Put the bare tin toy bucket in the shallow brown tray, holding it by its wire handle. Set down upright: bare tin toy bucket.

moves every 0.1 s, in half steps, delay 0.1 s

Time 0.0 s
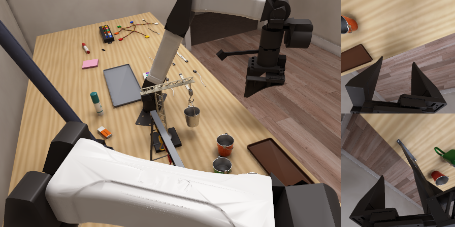C539 R512617277500600500525500597075 L549619421498600500525500597075

hold
L492500502500494502500
L478500504498484504493
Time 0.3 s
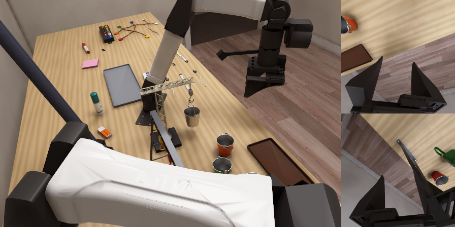C539 R512617277500600500525500597075 L549619421498600500524500597075

L464500504496472504500
L458500505496464504495
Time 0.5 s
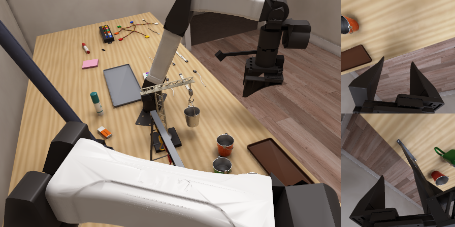C539 R512617277500600500525500597075 L547619421497600500520501598068

L460498505496462506500
L464498504496462506494
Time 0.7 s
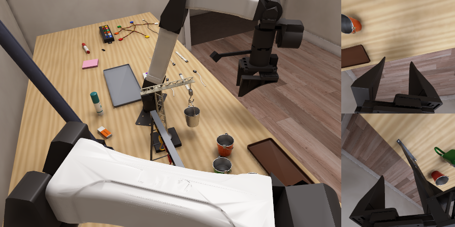C539 R512617277500600500525500597075 L542619421495600498505503600063

L466498504496462506500
L466498502496460506494
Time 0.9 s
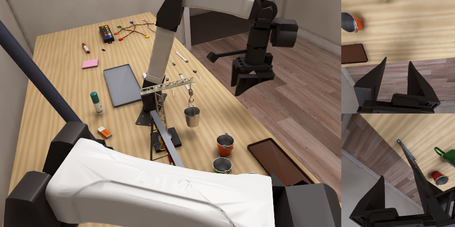C539 R512617277500600500525500597075 L540619422493600496496504600057

L468496502494460506500
L470496500494460506494
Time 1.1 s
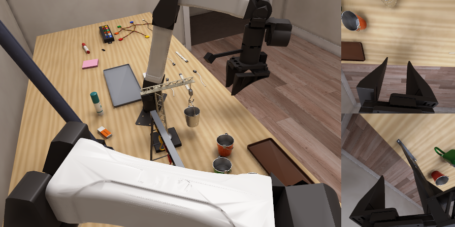C539 R512617277500600500525500597075 L536619422491599493479505598051

L472498502494460506500
L474498500496460508496
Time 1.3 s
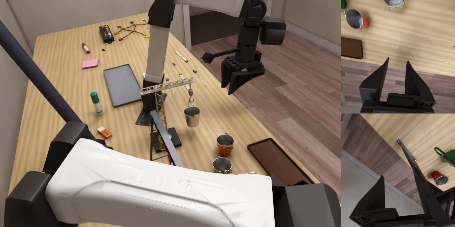C539 R512617277500600500525500597075 L533618422490599490466506594045

L474496500496460508500
L474496500496462506495
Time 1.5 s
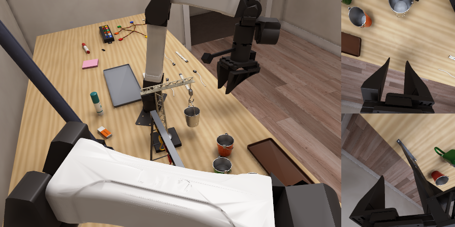C539 R512617277500600500525500597075 L530618422489599487453506588041

L472496500496462506500
L472496500494460506497
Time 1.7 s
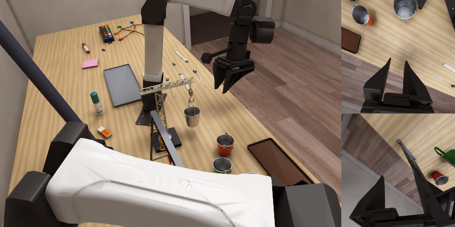C539 R512617277500600500525500597075 L528618422488598485445506583036

L474496500494460506500
L474494500496460506500
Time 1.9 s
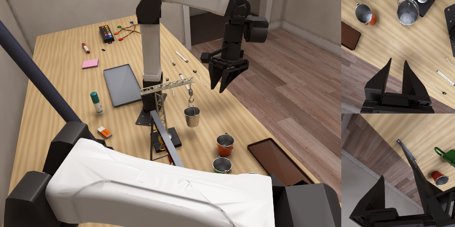C539 R512617277500600500525500597075 L525618422488598481432506573033

L474494498496460506500
L474494498496460506500
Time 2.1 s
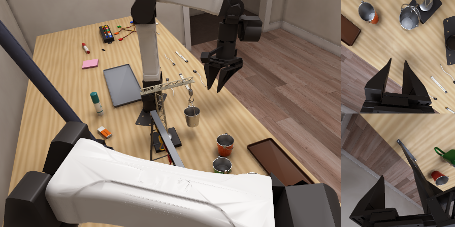C539 R512617277500600500525500597075 L522617422489597479422505563033

L472496498494460506500
L472496498494460506500
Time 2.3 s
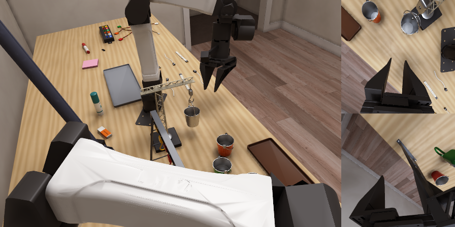C539 R512617277500600500525500597075 L519616422490596476415504552033

L470496498496460508500
L470496496496462508500
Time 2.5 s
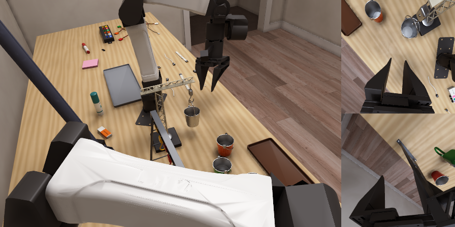C539 R512617277500600500525500597075 L517616422491596473408503540033

L468496494496462506500
L466496494494460506500
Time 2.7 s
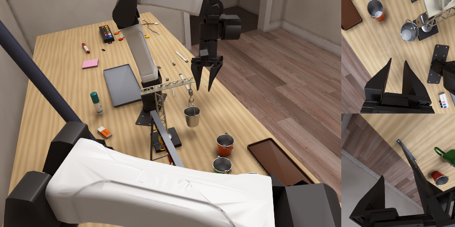C539 R512617277500600500525500597075 L514616421493595470404501527033

L464494492494460508500
L460496489494460508500
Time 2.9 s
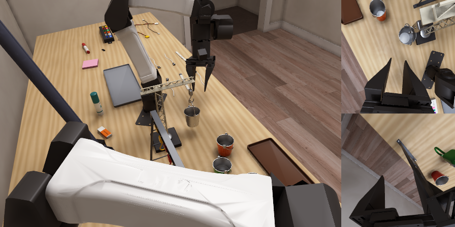C539 R512617277500600500525500597075 L510615421495595468401500514033

L462496487496468506500
L468498490498480504500
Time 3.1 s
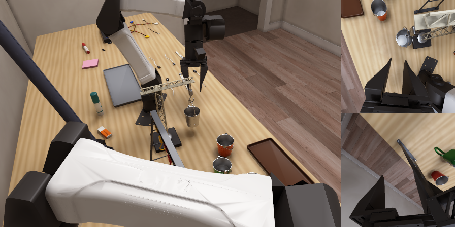C539 R512617277500600500525500597075 L506615419497594466400497501033

L480498492500490502500
L488500494500496502500
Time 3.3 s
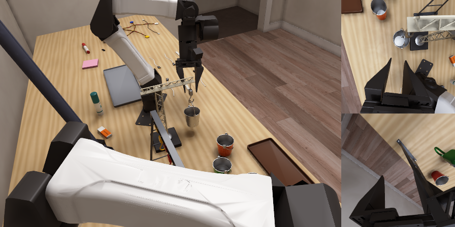C539 R512617277500600500525500597075 L504614419498594465400496496033

hold
hold
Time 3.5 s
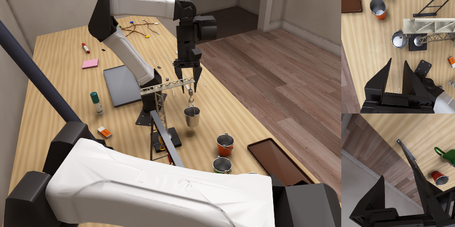C539 R512617277500600500525500597075 L503614418498594465400496495033

L498502496500500500496
L498504484498500500500
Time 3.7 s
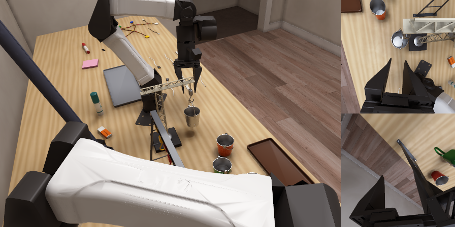C539 R512617277500600500525500597075 L503614418498594465400496495033

L502508472498500500493
L505512462
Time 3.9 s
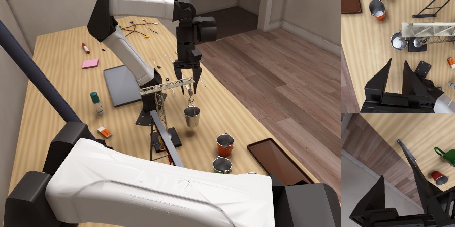C539 R512617277500600500525500597075 L503615416498594465400496495033

L503514458498500502500
L500512466
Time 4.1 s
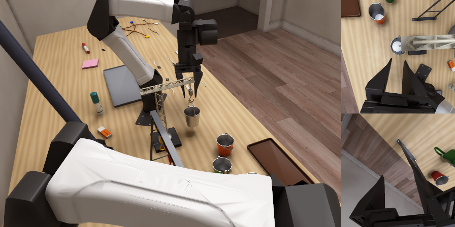C539 R512617277500600500525500597075 L504616412498593465400496495026

L500510474
L500506484500500500500
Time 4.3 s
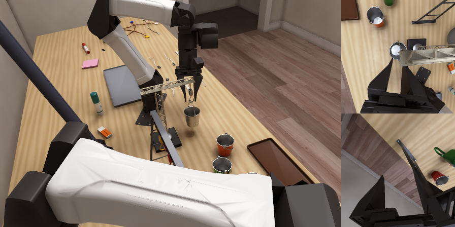C539 R512617277500600500525500597075 L504617410498593464400495495026

L500504492
L500504498
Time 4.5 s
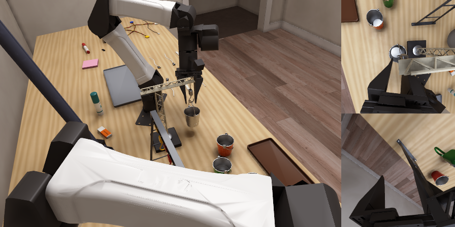C539 R512617277500600500525500597075 L504617408498593464400496495026

hold
hold
hold
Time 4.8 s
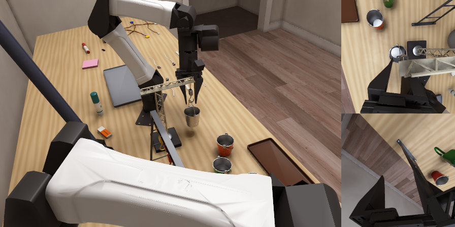C539 R512617277500600500525500597075 L504617408498593464400496495026

L498504498500500500482
L498506498500500500474
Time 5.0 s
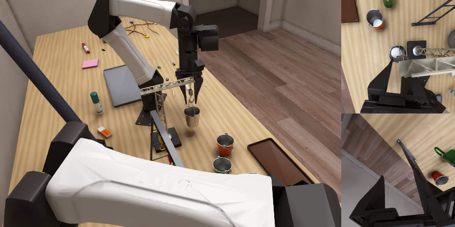C539 R512617277500600500525500597075 L504617408498593464400496495022

L498504498
L500500500
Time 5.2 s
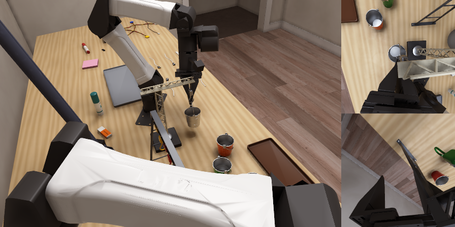C539 R512617277500600500525500597075 L504618407498593464400496495001

L500492500
L502480500
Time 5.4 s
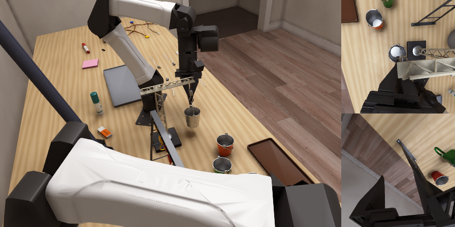C539 R512617277500600500525500597075 L504618407498593464400495495001

L506472502
L510472502
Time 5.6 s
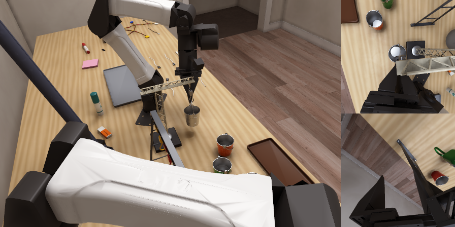C539 R512617277500600500525500597075 L504615407498593464400495494001

L516480504
L526486508
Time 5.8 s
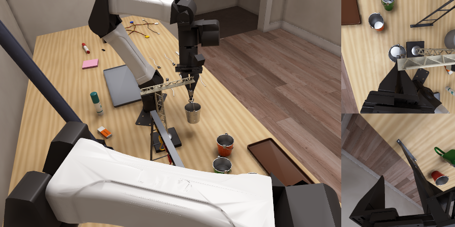C539 R512617277500600500525500597075 L505613408498593464400496495001

L538490513
L544494513
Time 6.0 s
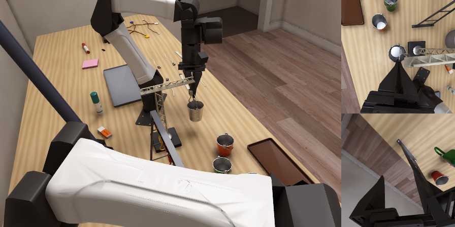C539 R512617277500600500525500597075 L508612409498593464400495495001

L532496508500500500500
hold
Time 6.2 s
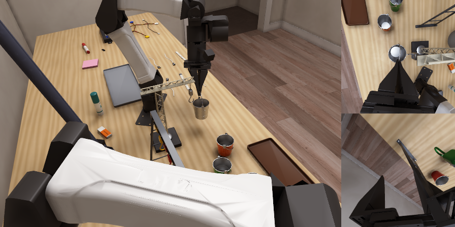C539 R512617277500600500525500597075 L512612410498593464400495495001

hold
hold
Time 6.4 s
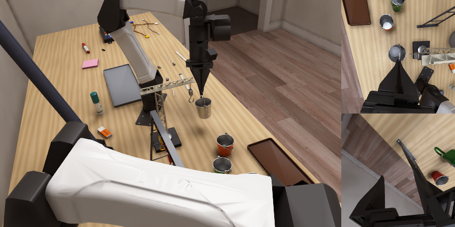C539 R512617277500600500525500597075 L512612410498593464400495495001

hold
hold
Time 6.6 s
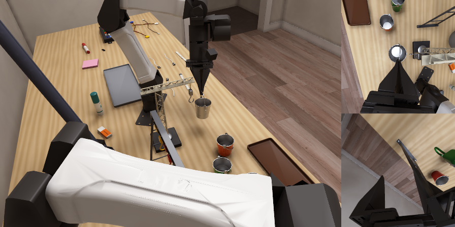C539 R512617277500600500525500597075 L512612410498593464400495495001

L502498500
L506498500
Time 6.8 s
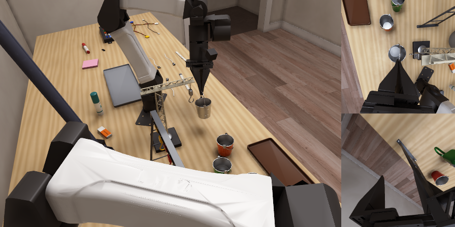C539 R512617277500600500525500597075 L513612410498593464400495495001

L516498502
L530498504500502498500
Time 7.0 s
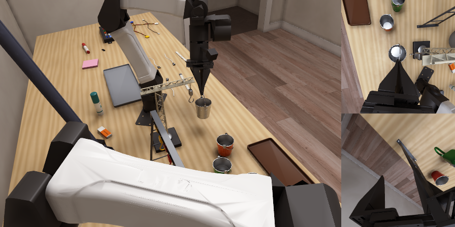C539 R512617277500600500525500597075 L513612410498593464400495495001

L548500503500506498500
L566502497502510496500
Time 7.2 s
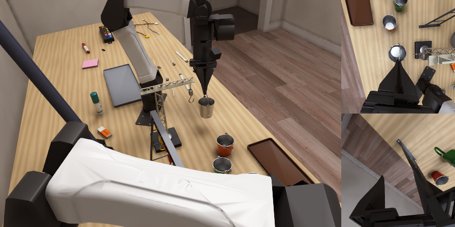C539 R512617277500600500525500597075 L516612411498593464400496496001

L582502479502514496500
L593502461504516494500
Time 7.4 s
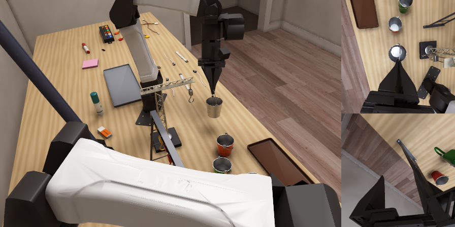C539 R512617277500600500525500597075 L523612410497594465400497499001

L589500441504520494500
L579502427504520496500
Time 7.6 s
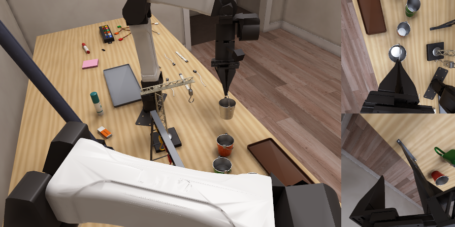C539 R512617277500600500525500597075 L533612405497594466400499505001

L569504417504518496500
L565506411502514498500
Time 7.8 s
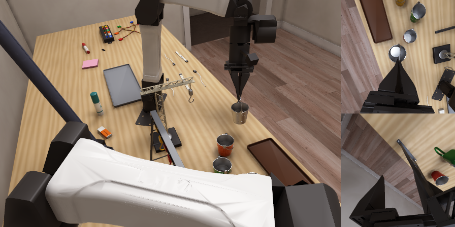C539 R512617277500600500525500597075 L540612398497595468401500512001

L559508407502510500500
L557510405
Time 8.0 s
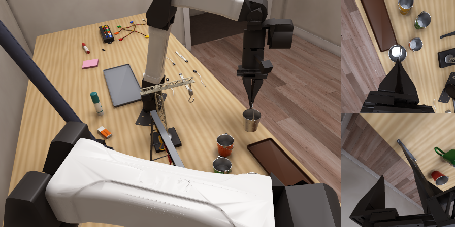C539 R512617277500600500525500597075 L547613389496595468401501516001

L553516407
L549522413
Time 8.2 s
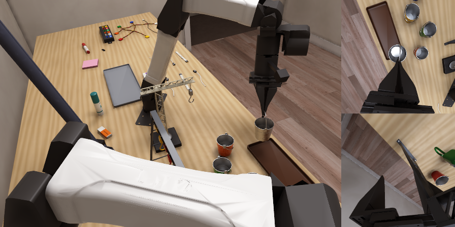C539 R512617277500600500525500597075 L553613380496595469402502517001

L539532431
L529538450
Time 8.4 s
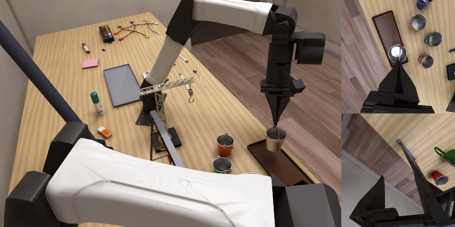C539 R512617277500600500525500597075 L558616372496595469402502517001

L514536474
L508528488500500500500
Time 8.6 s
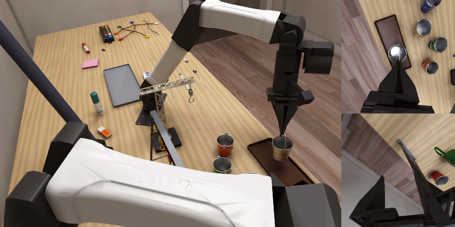C539 R512617277500600500525500597075 L560620368495595469402501518001

L504516494
hold
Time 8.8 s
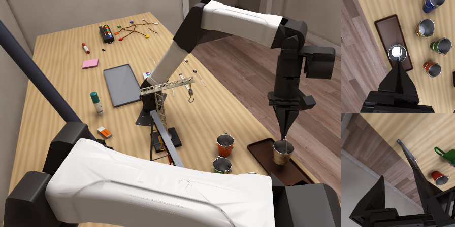C539 R512617277500600500525500597075 L561621367496595469402501518001

hold
hold
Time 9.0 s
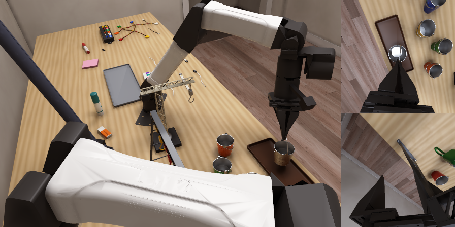C539 R512617277500600500525500597075 L561622367496595468402502518001

L498506500
hold
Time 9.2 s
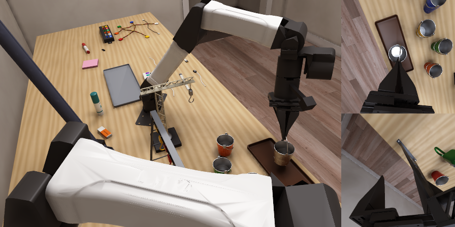C539 R512617277500600500525500597075 L561622367496595468402502518001

hold
L498514498
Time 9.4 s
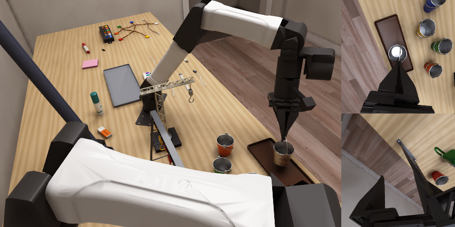C539 R512617277500600500525500597075 L561622367496595469402501518001

L500522500498500500500
L498528500
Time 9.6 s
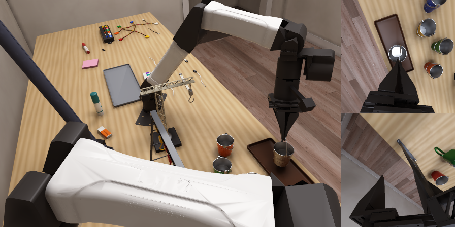C539 R512617277500600500525500597075 L561623367496595469402501517001

L496522496
L502514500
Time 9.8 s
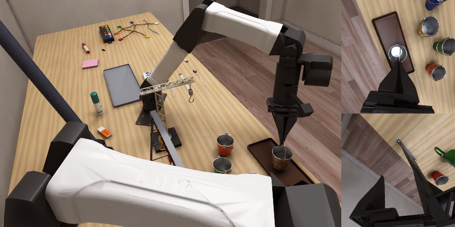C539 R512617277500600500525500597075 L560627367495595468402501518001

L504508500
hold
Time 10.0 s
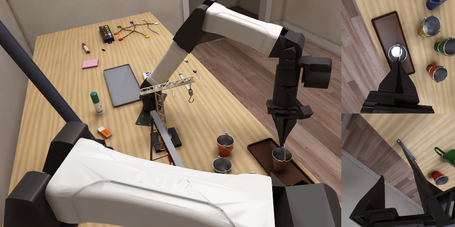C539 R512617277500600500525500597075 L561628367495594468402501517001

hold
hold
L498506504502500500523
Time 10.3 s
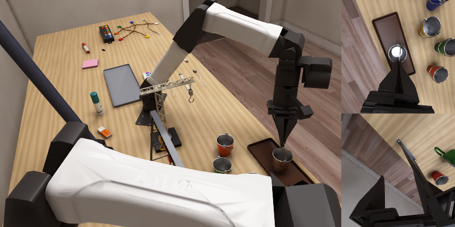C539 R512617277500600500525500597075 L561628366496594467402502518001

hold
hold
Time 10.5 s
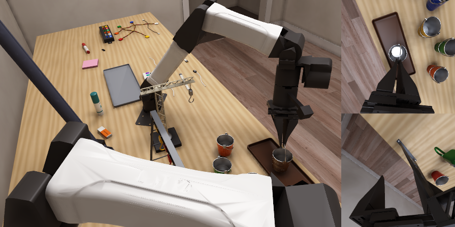C539 R512617277500600500525500597075 L561628366496594467402502518017

hold
L498496506500500500518
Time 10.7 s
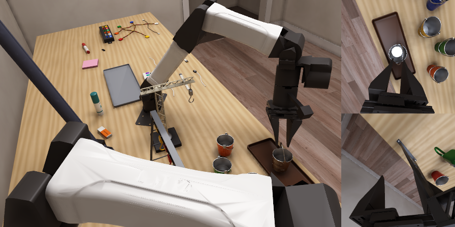C539 R512617277500600500525500597075 L561628366496594467402502518024

L498478510
L498454514502500502533
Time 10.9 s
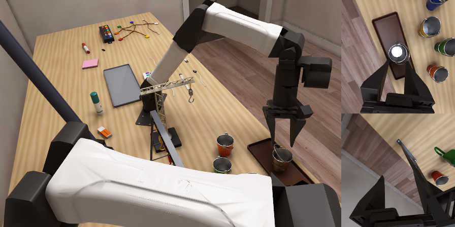C539 R512617277500600500525500597075 L561627367496594467402502518042

L500428516
L504418512
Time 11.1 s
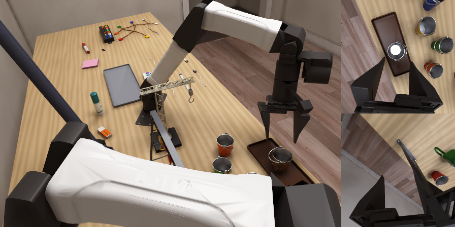C539 R512617277500600500525500597075 L560622368494595468402500518074

L502432510
L500454508
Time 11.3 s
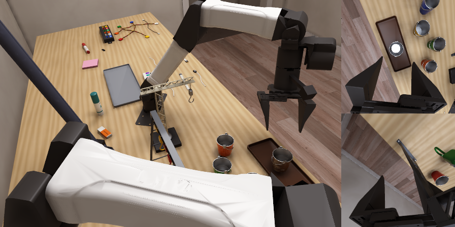C539 R512617277500600500525500597075 L561614369495595468402501517075

L500480504500500500500
hold
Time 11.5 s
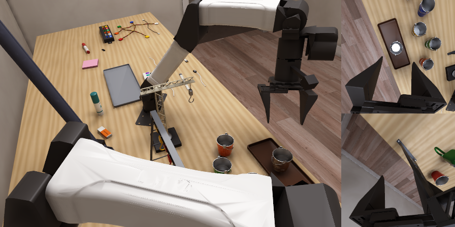C539 R512617277500600500525500597075 L561610370496594468402501517075

hold
hold
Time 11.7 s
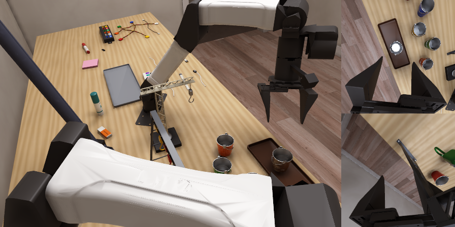C539 R512617277500600500525500597075 L561610370496594467402502517075

hold
hold
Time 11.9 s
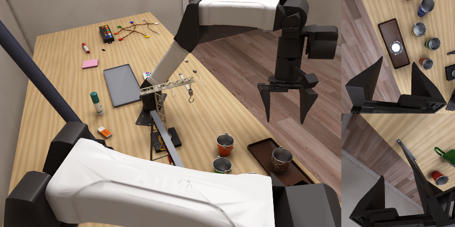C539 R512617277500600500525500597075 L561610370496594467402502517075

hold
hold
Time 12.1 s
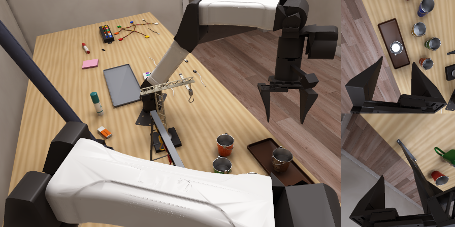C539 R512617277500600500525500597075 L561610370496594467402502517075

hold
hold
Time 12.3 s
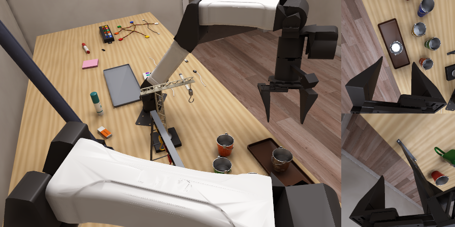C539 R512617277500600500525500597075 L561610370496594467402502517075

done
